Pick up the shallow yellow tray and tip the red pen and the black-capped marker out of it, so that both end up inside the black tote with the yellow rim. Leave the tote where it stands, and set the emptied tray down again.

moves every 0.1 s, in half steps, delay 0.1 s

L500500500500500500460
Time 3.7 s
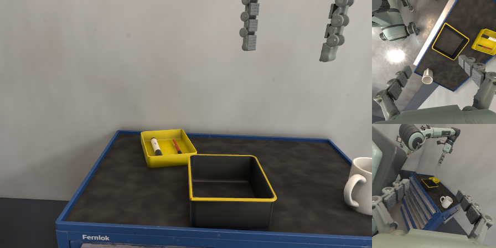C521 R615515283427507568565477572116e686590225 L538517367500600500431500573116e548497293

L493506505502496500460
L482518516504492498460e515504506
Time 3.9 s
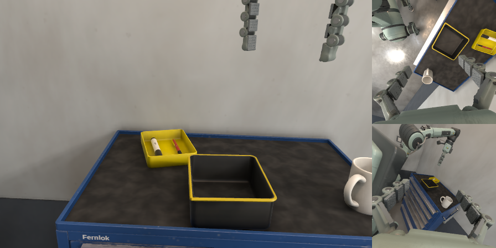C521 R615515283427507568565477572116e686590225 L538517367500600500431500572116e548497293

L466534534508484497500e517506512
L448548550513474495500e518508520
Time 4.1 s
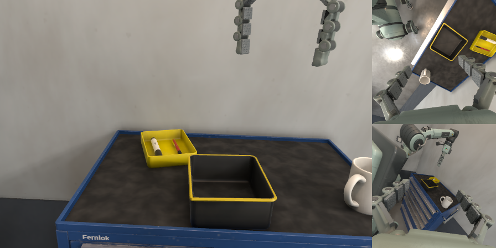C521 R615515283427507568565477572116e686590225 L535520370501600503428499570114e550497294

L435554559517468496460e515510526
L430556562517468496460e516512536
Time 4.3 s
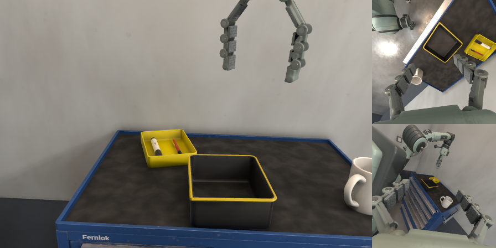C521 R615515283427507568565477572116e686590225 L529526376503600508421497561092e551498296

L430556564517468496460e513514542
L428556566516466498460e512516550
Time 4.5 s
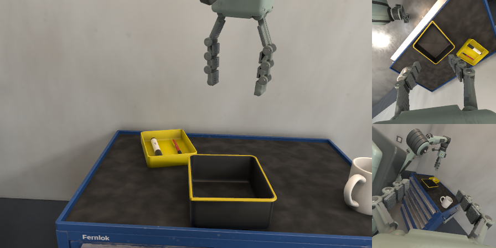C521 R615515283427507568565477572116e686590225 L521532382503599514414496551073e553499300

L428554564518466498460e508518553
L428552564519466496466
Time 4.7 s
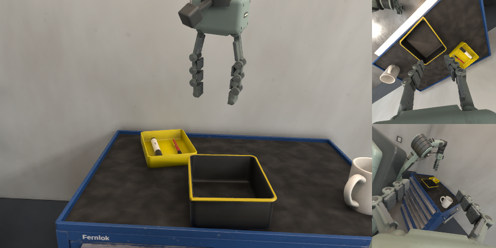C521 R615515283427507568565477572116e686590225 L513538390502598520408494539049e554501305

L428554564517468496500
L428556564517468496500
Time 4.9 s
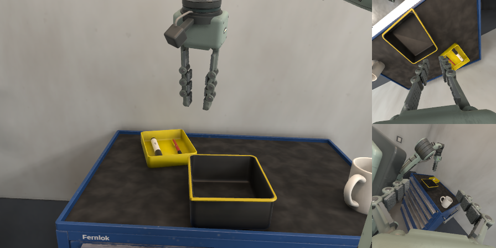C521 R615515283427507568565477572116e686590225 L506544397501596527404494527023e553503311

L430558564516466498500e479514544
L432558564516466498500
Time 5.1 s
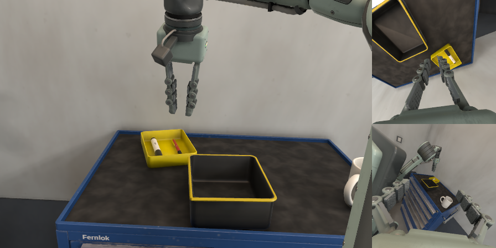C521 R615515283427507568565477572116e686590225 L498550404499595532401494514022e551504317

L436564563517468496500
L438570561519468496500
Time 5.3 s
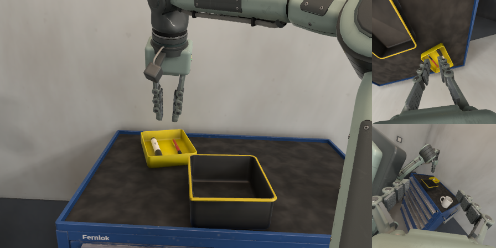C521 R615515283427507568565477572116e686590225 L490556410496593537400495501022e548506322

L447572556517470496500
L458570549514472498500e489524539
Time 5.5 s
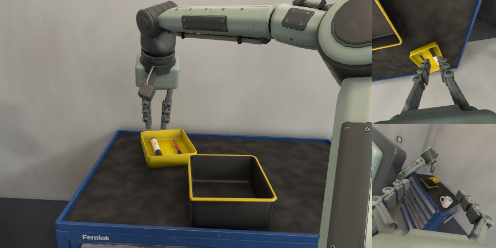C521 R615515283427507568565477572116e686590225 L484564417493590542401497489022e546509327

L473560537512478497500
L487542523508484499500
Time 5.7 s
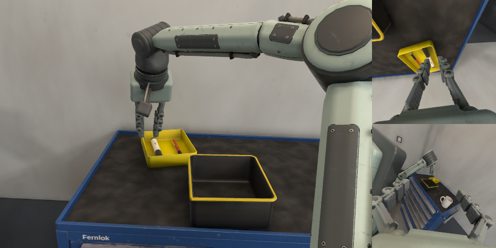C521 R615515283427507568565477572116e686590225 L479572422489588545402499479022e545512332

L497522512
L502508504502498500500
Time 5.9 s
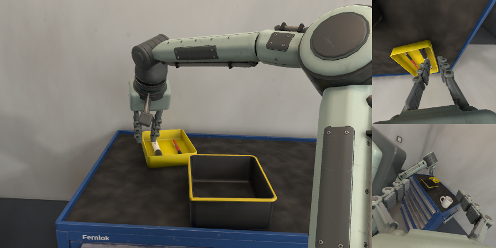C521 R615515283427507568565477572116e686590225 L478575424487587547403500474022e545513334

hold
hold
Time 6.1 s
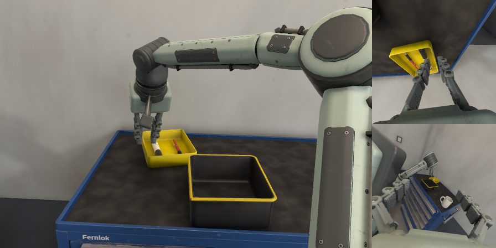C521 R615515283427507568565477572116e686590225 L478576424487587547403500474022e545514335

L500502502
L499512506
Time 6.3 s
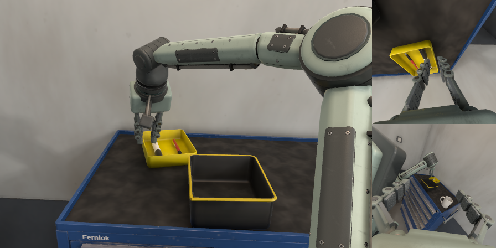C521 R615515283427507568565477572116e686590225 L479576424487587547403500474022e546514334

L499522510
L496534518
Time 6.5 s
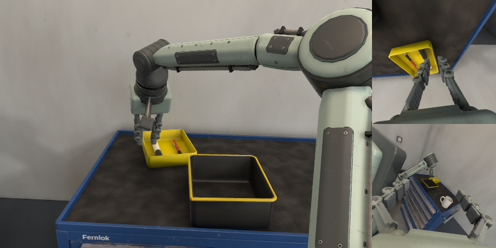C521 R615515283427507568565477572116e686590225 L478578425487587547403500474022e545514335

L493544523
L493546525
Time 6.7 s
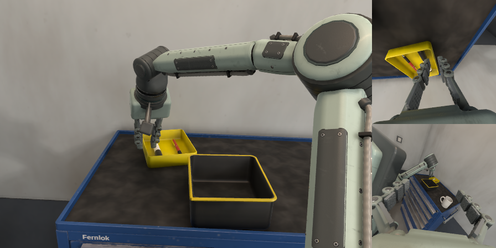C521 R615515283427507568565477572116e686590225 L478582427487587547403500474022e545516337

L496536520500502500478
L499522512e487504508
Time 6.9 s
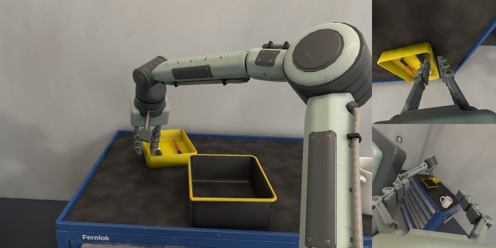C521 R615515283427507568565477572116e686590225 L477587430487587547403500475022e543518340

L499512508
hold
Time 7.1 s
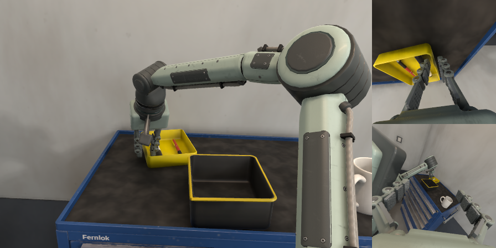C521 R615515283427507568565477572116e686590225 L477589431488587547403500475021e542519341

L500502500
hold
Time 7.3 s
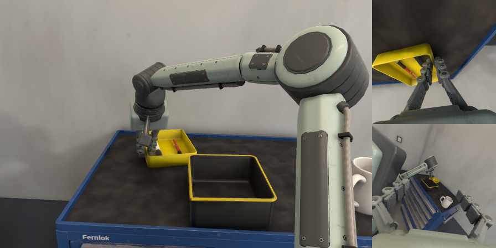C521 R615515283427507568565477572116e686590225 L477589431488587547403500475003e542519341

L500500500
hold
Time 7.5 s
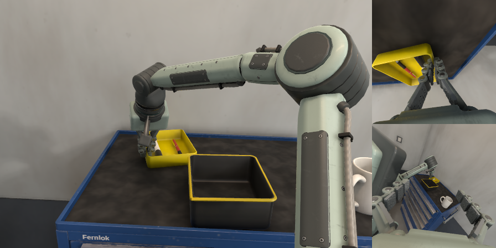C521 R615515283427507568565477572116e686590225 L477589431488587547403500475002e542519341

hold
L500490500
L500478498
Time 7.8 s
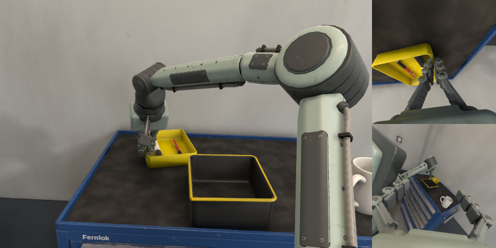C521 R615515283427507568565477572116e686590225 L477589431488587547403500475002e542519341

L503458494
L504442486
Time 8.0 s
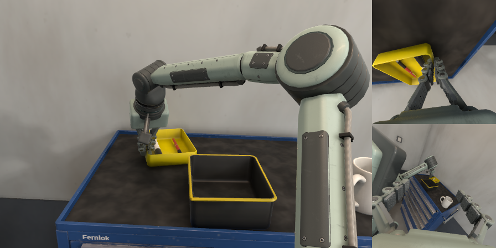C521 R615515283427507568565477572116e686590225 L477587431488587547403500475002e542519341

L509432477
L512432469
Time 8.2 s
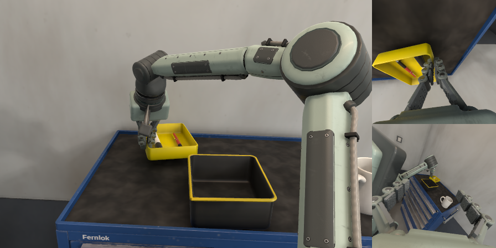C521 R615515283427507568565477572116e686590225 L477581430488587547403499475002e543517339

L510444469e512474465
L507462473
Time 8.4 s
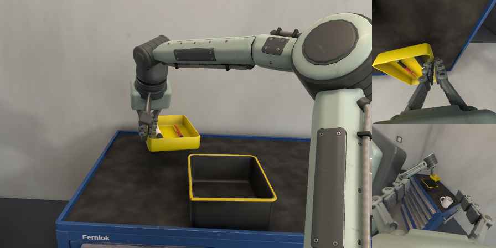C521 R615515283427507568565477572116e686590225 L479574426488587547403500475002e545515336

L504480484
hold
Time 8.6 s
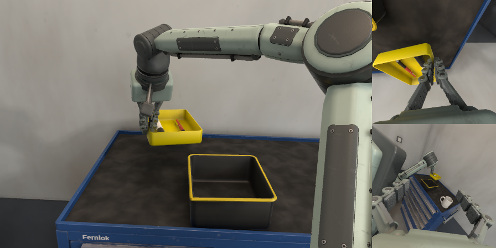C521 R615515283427507568565477572116e686590225 L479569423488587547403500475002e546512333

hold
L500500500502500498500
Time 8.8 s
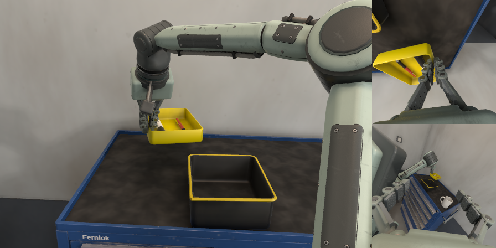C521 R615515283427507568565477572116e686590225 L480569423488587547403500475002e546512332

hold
hold
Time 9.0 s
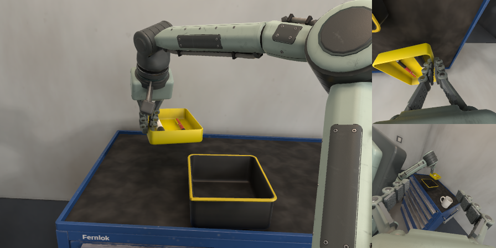C521 R615515283427507568565477572116e686590225 L480569423488587547403500475002e546512332

hold
Le520520519
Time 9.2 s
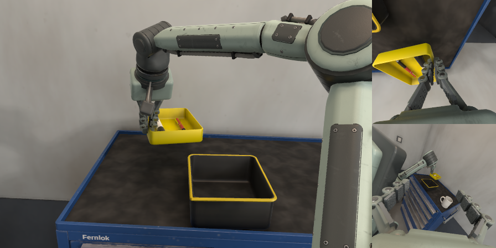C521 R615515283427507568565477572116e686590225 L480569423488587548403500475002e546512332

Le538542537
Le541554545
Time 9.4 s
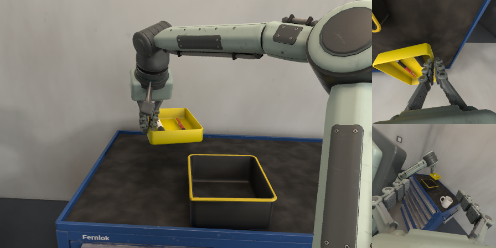C521 R615515283427507568565477572116e686590225 L479569422488587548403500475002e548514334

Le535558546
Le529562546
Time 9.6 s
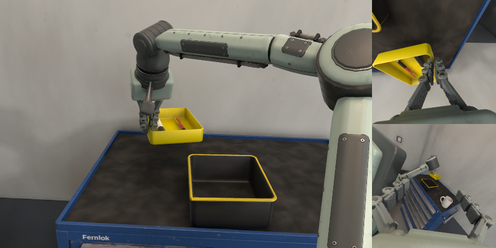C521 R615515283427507568565477572116e686590225 L480569423488587548403500475002e552519339

Le523566547
Le517568546
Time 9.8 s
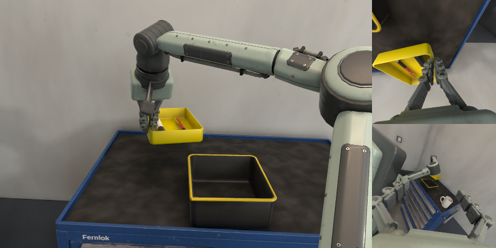C521 R615515283427507568565477572116e686590225 L480569422488587548403500475002e555526344

Le511570546
Le503574545
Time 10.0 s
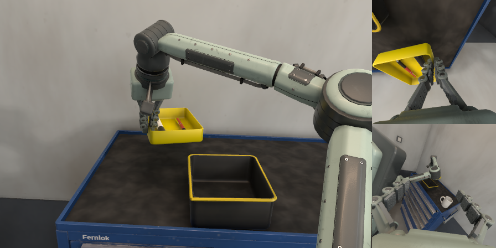C521 R615515283427507568565477572116e686590225 L480568423488587548403500475003e557534349

Le495576542
L498494496e490554529
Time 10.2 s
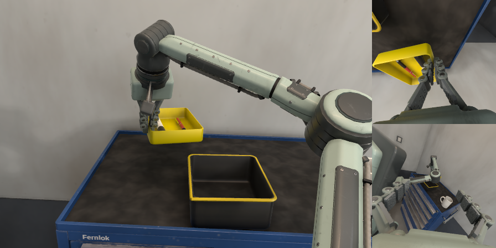C521 R615515283427507568565477572116e686590225 L480568423488587548403500475003e558542354

L501482488500504502500e495516509
L503468476499510510500
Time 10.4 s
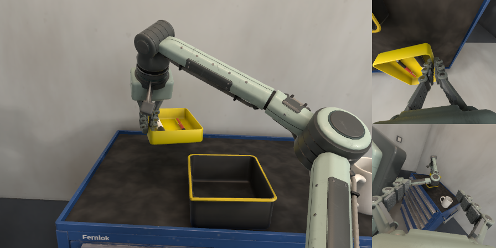C521 R615515283427507568565477572116e686590225 L480568422488587548403500475003e557548357

L506460466498512520500
L508456465494510530500
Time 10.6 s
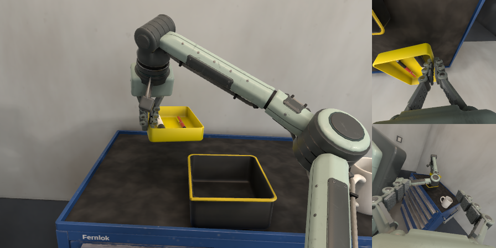C521 R615515283427507568565477572116e686590225 L480565420487587548402497479003e557548357

L514456465494508536500
L517458462493506537500
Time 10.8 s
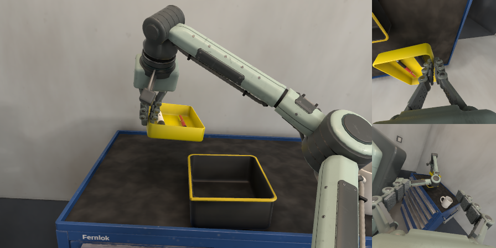C521 R615515283427507568565477572116e686590225 L481560416479586547402485483003e561549356

L519460458493506537500
L523464456496504536500
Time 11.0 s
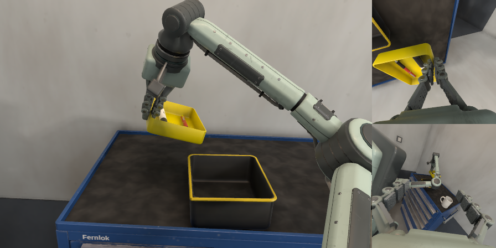C521 R615515283427507568565477572116e686590225 L483556412468583545405471486003e567552354

L528466453496502536500
L532468449495500538500
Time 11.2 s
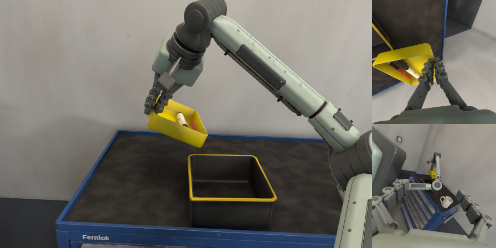C521 R615515283427507568565477572116e686590225 L485552407457579545410458489003e573556352

L534470448495498538500
L536474448495498538500
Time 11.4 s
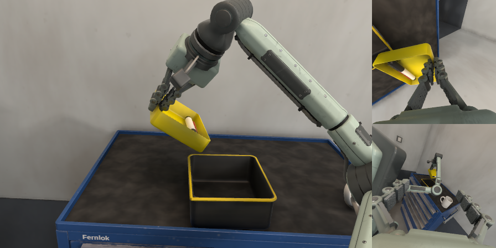C521 R615515283427507568565477572116e686590225 L489548402446572544417445490003e579562350

L538478448495500538500
L540482450495500538500
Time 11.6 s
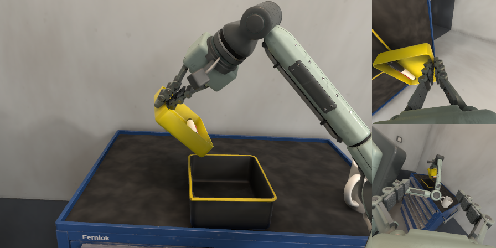C521 R615515283427507568565477572116e686590225 L493545396436564542426433491003e585569347

L540484452493498537500
L542488455494498536500
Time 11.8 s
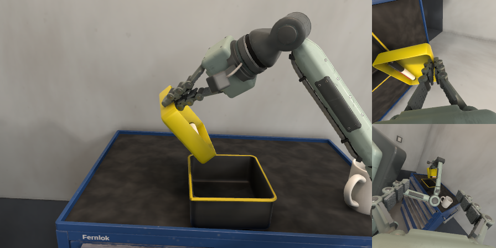C521 R615515283427507568565477572116e686590225 L497543390428555542437423492003e589577343

L543492459496498536500e522588468
L545494463497498538500e514594467
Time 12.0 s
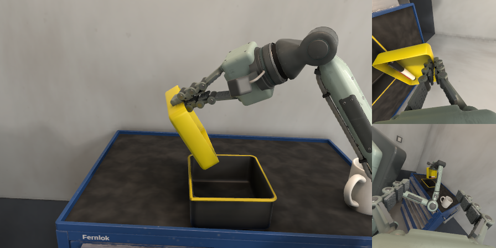C521 R615515283427507568565477572116e686590225 L502542385420545540448415494002e593585340

L544496469495498538500e501596474
L543500475495500538500e486598478
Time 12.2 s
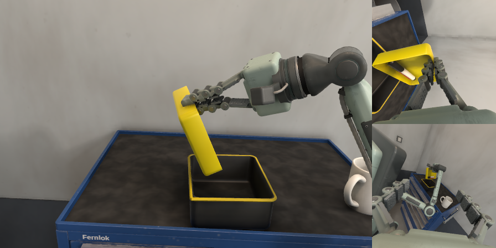C521 R615515283427507568565477572116e686590225 L507541381414534539461408495002e595596336

L543504481495500538500
L542508487495498538500
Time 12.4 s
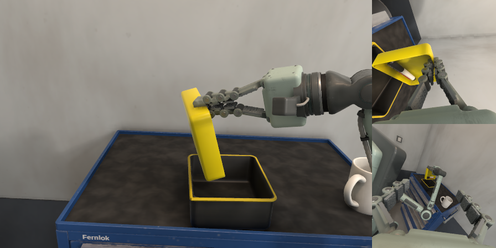C521 R615515283427507568565477572116e686590225 L512541378411522539475403497002e593606334

L541510495496498536500
L538506501496500534500
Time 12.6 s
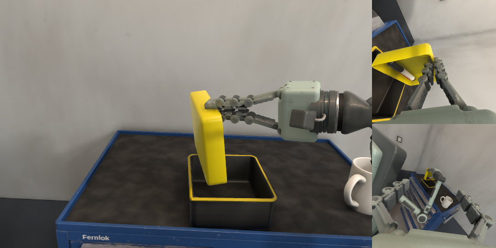C521 R615515283427507568565477572116e686590225 L517542377408509538489401499002e591617330

L534504502496500532500
L534502502496500532500
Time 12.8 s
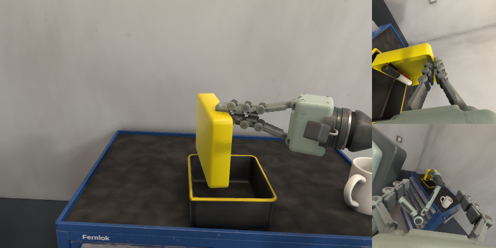C521 R615515283427507568565477572116e686590225 L521543377408498538502400500002e589625327

L534504504496500532500
L534506506496500530500
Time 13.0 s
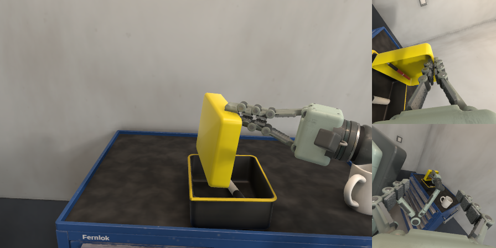C521 R615515283427507568565477572116e686590225 L525544377409487539514401502002e585631324

L532508504498500530500
L532508504498500530500
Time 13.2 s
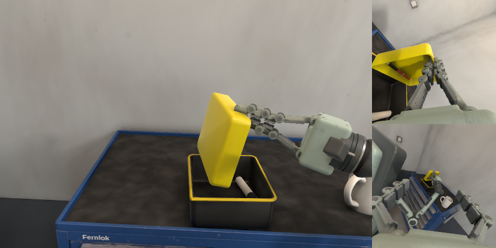C521 R615515283427507568565477572116e686590225 L529544377411478539526403503002e581637322

L530510504496500530500
L524510503497498526500
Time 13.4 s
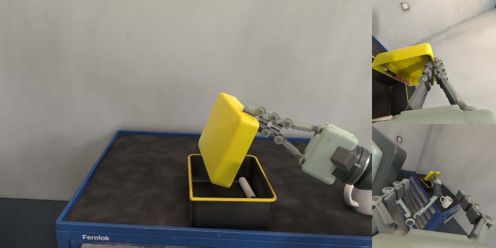C521 R615515283427507568565477572116e686590225 L532546378414468539537407504002e576643320

L516508502498498518500
L510504503499500510500
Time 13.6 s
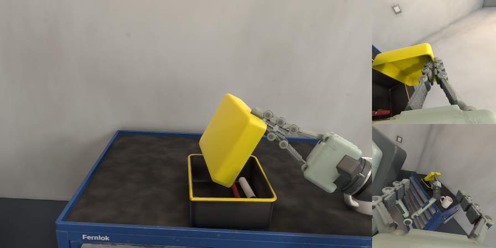C521 R615515283427507568565477572116e686590225 L535547378417460539546411505002e572647318

hold
hold
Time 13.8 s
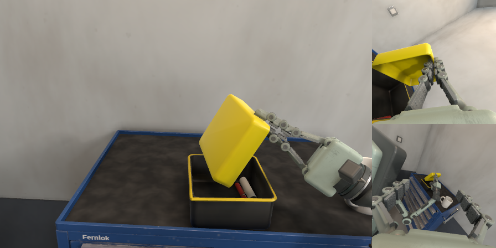C521 R615515283427507568565477572116e686590225 L536547378419457539549413506002e570649317

hold
hold
L492496499501500494500
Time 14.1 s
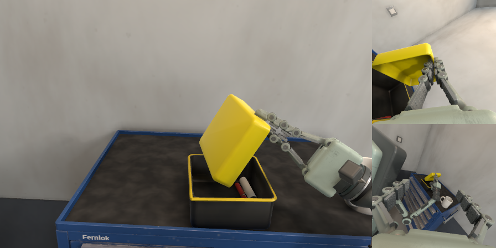C521 R615515283427507568565477572116e686590225 L536547378419457539549413506002e570649317

L484492498502500486500
L474488495503500476500
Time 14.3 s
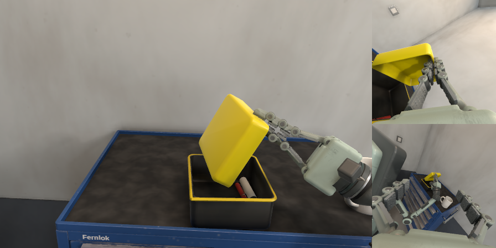C521 R615515283427507568565477572116e686590225 L535547378418459539546412506002e571648318

L466486494504500468500
L460486495506500464500
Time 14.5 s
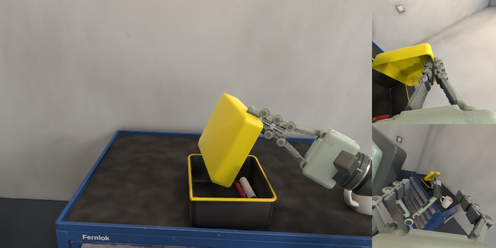C521 R615515283427507568565477572116e686590225 L532546378414468539537407505002e575644319

L458488495507500463500
L458494495505502462500
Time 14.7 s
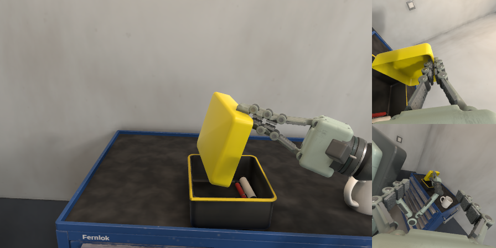C521 R615515283427507568565477572116e686590225 L527544377410480538523403503002e581638322

L459494493504502464500
L456492497506500464500
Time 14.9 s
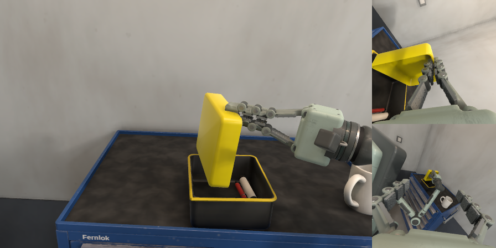C521 R615515283427507568565477572116e686590225 L523544377408493539509400501002e586630325

L458490501507500463500
L457490507505500462500
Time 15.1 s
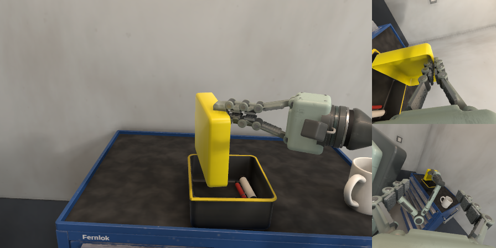C521 R615515283427507568565477572116e686590225 L518543377408505538494400499002e590622328

L454492515505500462500
L451496520505500462500
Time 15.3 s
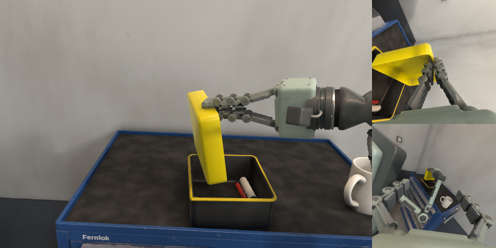C521 R615515283427507568565477572116e686590225 L513542378409518538480402498002e592612332

L453498527506500464500
L454500531506500464500
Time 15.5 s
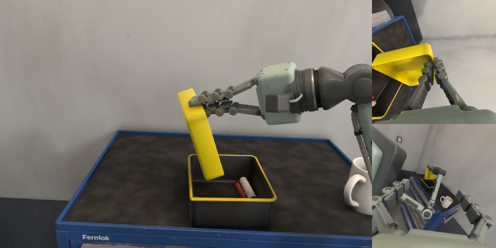C521 R615515283427507568565477572116e686590225 L508541380413531539465406496002e593602336

L454504535507500463500
L455508539507502463500
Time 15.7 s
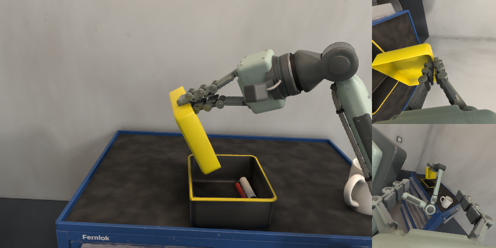C521 R615515283427507568565477572116e686590225 L502542384418542539453412494002e592592340

L457512543507502463500
L458516547505500462500
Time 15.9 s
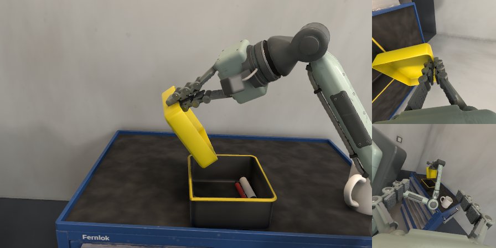C521 R615515283427507568565477572116e686590225 L497543388425553540440420493002e590582344

L458518549504500464500
L460522550506500464500
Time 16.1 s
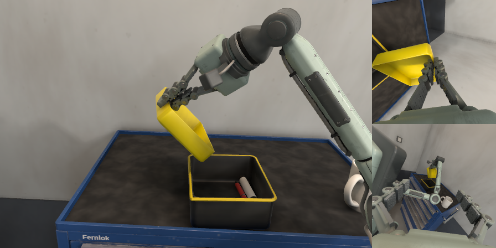C521 R615515283427507568565477572116e686590225 L493545394433562541429430492002e585574347

L464524550508500463500
L468526549507498463500
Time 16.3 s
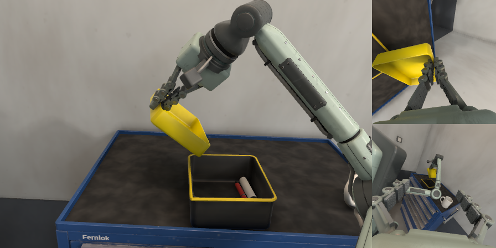C521 R615515283427507568565477572116e686590225 L488547399443570542420441490002e580566350

L472530547507496463500
L476534546507496463500
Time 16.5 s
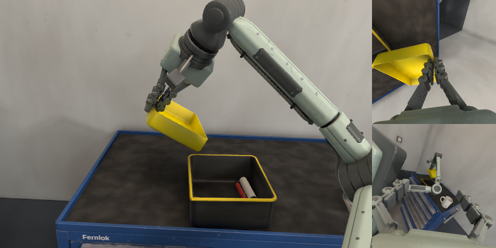C521 R615515283427507568565477572116e686590225 L485551405453577543412453488002e575560352

L481536544508496463500
L485542541508494465500
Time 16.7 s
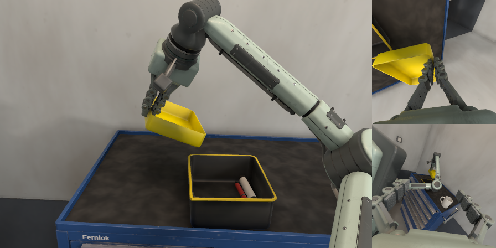C521 R615515283427507568565477572116e686590225 L482555410464582544407467486002e569555354

L487550539508492465500
L489564545508492467500
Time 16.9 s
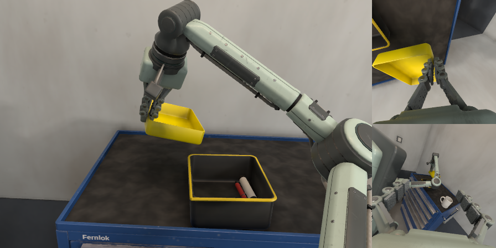C521 R615515283427507568565477572116e686590225 L481560414474585545404480483002e564551355

L490576549508492471500
L489584557504492480500
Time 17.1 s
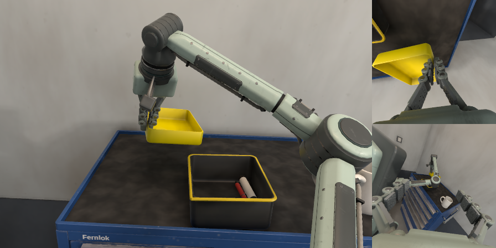C521 R615515283427507568565477572116e686590225 L480567419484587547402493479002e560550357

L487584559503494490500
L489574545502496498500e488542519
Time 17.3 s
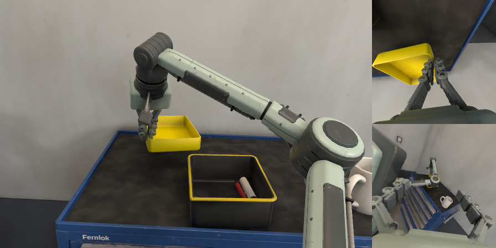C521 R615515283427507568565477572116e686590225 L478577426488587547403499476002e557552359

L491560525e499540512
L497540510
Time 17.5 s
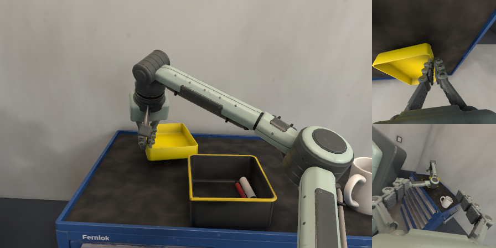C521 R615515283427507568565477572116e686590225 L477585430488587547403500475002e555557361

L500522502
hold
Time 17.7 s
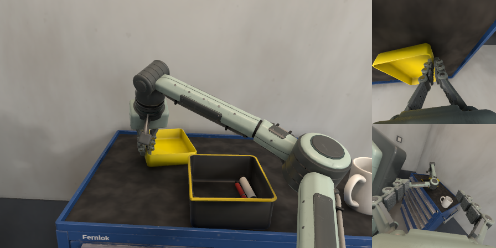C521 R615515283427507568565477572116e686590225 L477588431487587548403499475002e555560362

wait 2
L500500500500500500514
hold
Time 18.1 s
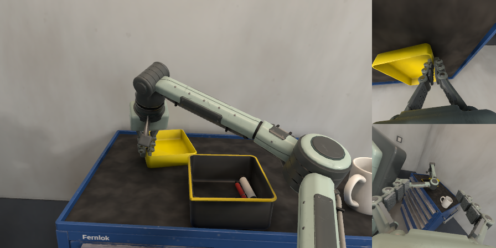C521 R615515283427507568565477572116e686590225 L477589431487587548403500475002e556560362

hold
hold
hold
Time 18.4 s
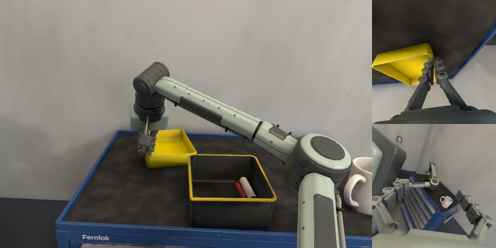C521 R615515283427507568565477572116e686590225 L477589431487587548403500475004e556560362

hold
hold
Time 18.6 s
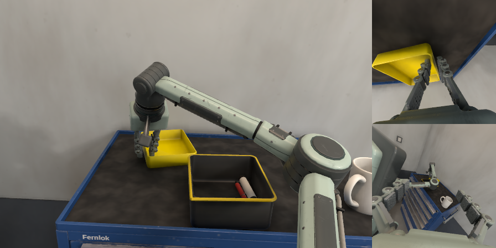C521 R615515283427507568565477572116e686590225 L477589431487587548403500475020e556560362

hold
L500496496500500500540
L501488492500500500540
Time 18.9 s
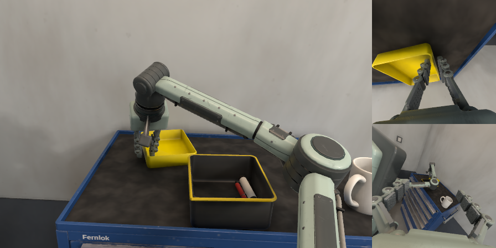C521 R615515283427507568565477572116e686590225 L477589431487587548403500475020e556560362

L504470484500500500540
L507450477500500500540
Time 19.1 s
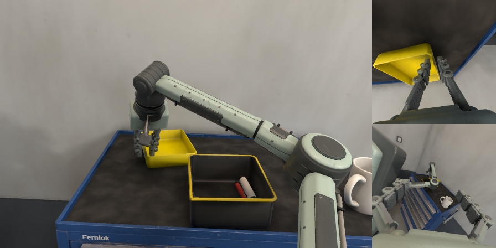C521 R615515283427507568565477572116e686590225 L477588430487587548403500475020e556560362

L508436469500500500540
L508428467500500500540
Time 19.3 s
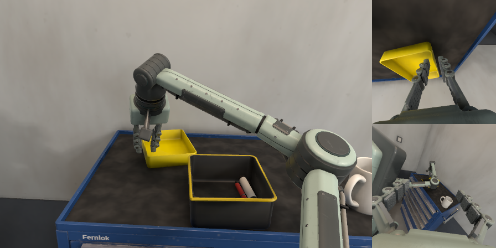C521 R615515283427507568565477572116e686590225 L478583428487587548403500475030e557557361

L508424467500500500540
L508426469498500500540
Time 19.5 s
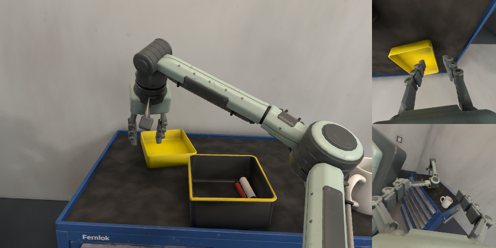C521 R615515283427507568565477572116e686590225 L479575424487587548403500475056e557553359

L507438475498500500540
L504458482500500500532
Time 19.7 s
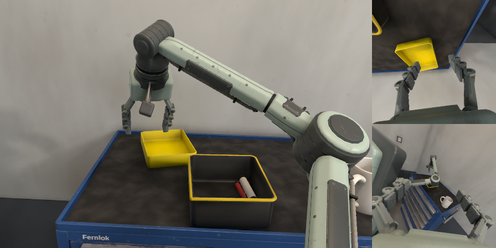C521 R615515283427507568565477572116e686590225 L480566420487587548403500475084e557548357

L503476492
hold
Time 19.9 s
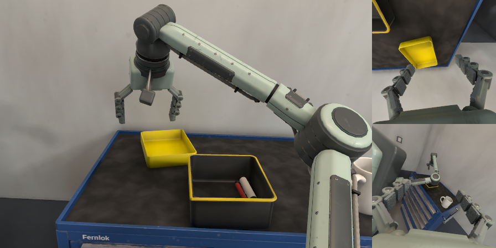C521 R615515283427507568565477572116e686590225 L480561418487587548403499475111e557546356

hold
L500502500
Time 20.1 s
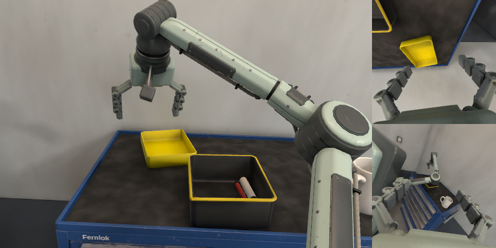C521 R615515283427507568565477572116e686590225 L480560418487587548403499475116e557545356

hold
hold
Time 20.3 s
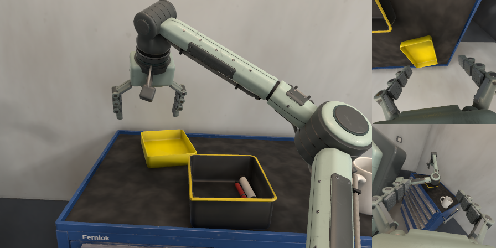C521 R615515283427507568565477572116e686590225 L480560418487587548403500475116e557545356

L500500500
hold
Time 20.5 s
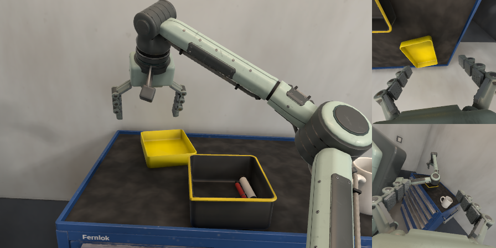C521 R615515283427507568565477572116e686590225 L480560418487587548403500475116e557545356

hold
hold
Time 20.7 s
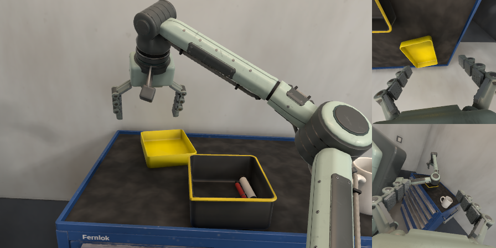C521 R615515283427507568565477572116e686590225 L480560418487587548403499475116e557545356

hold
hold
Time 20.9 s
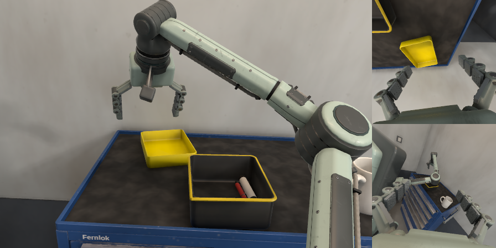C521 R615515283427507568565477572116e686590225 L480560418487587548403499475116e557545356

done
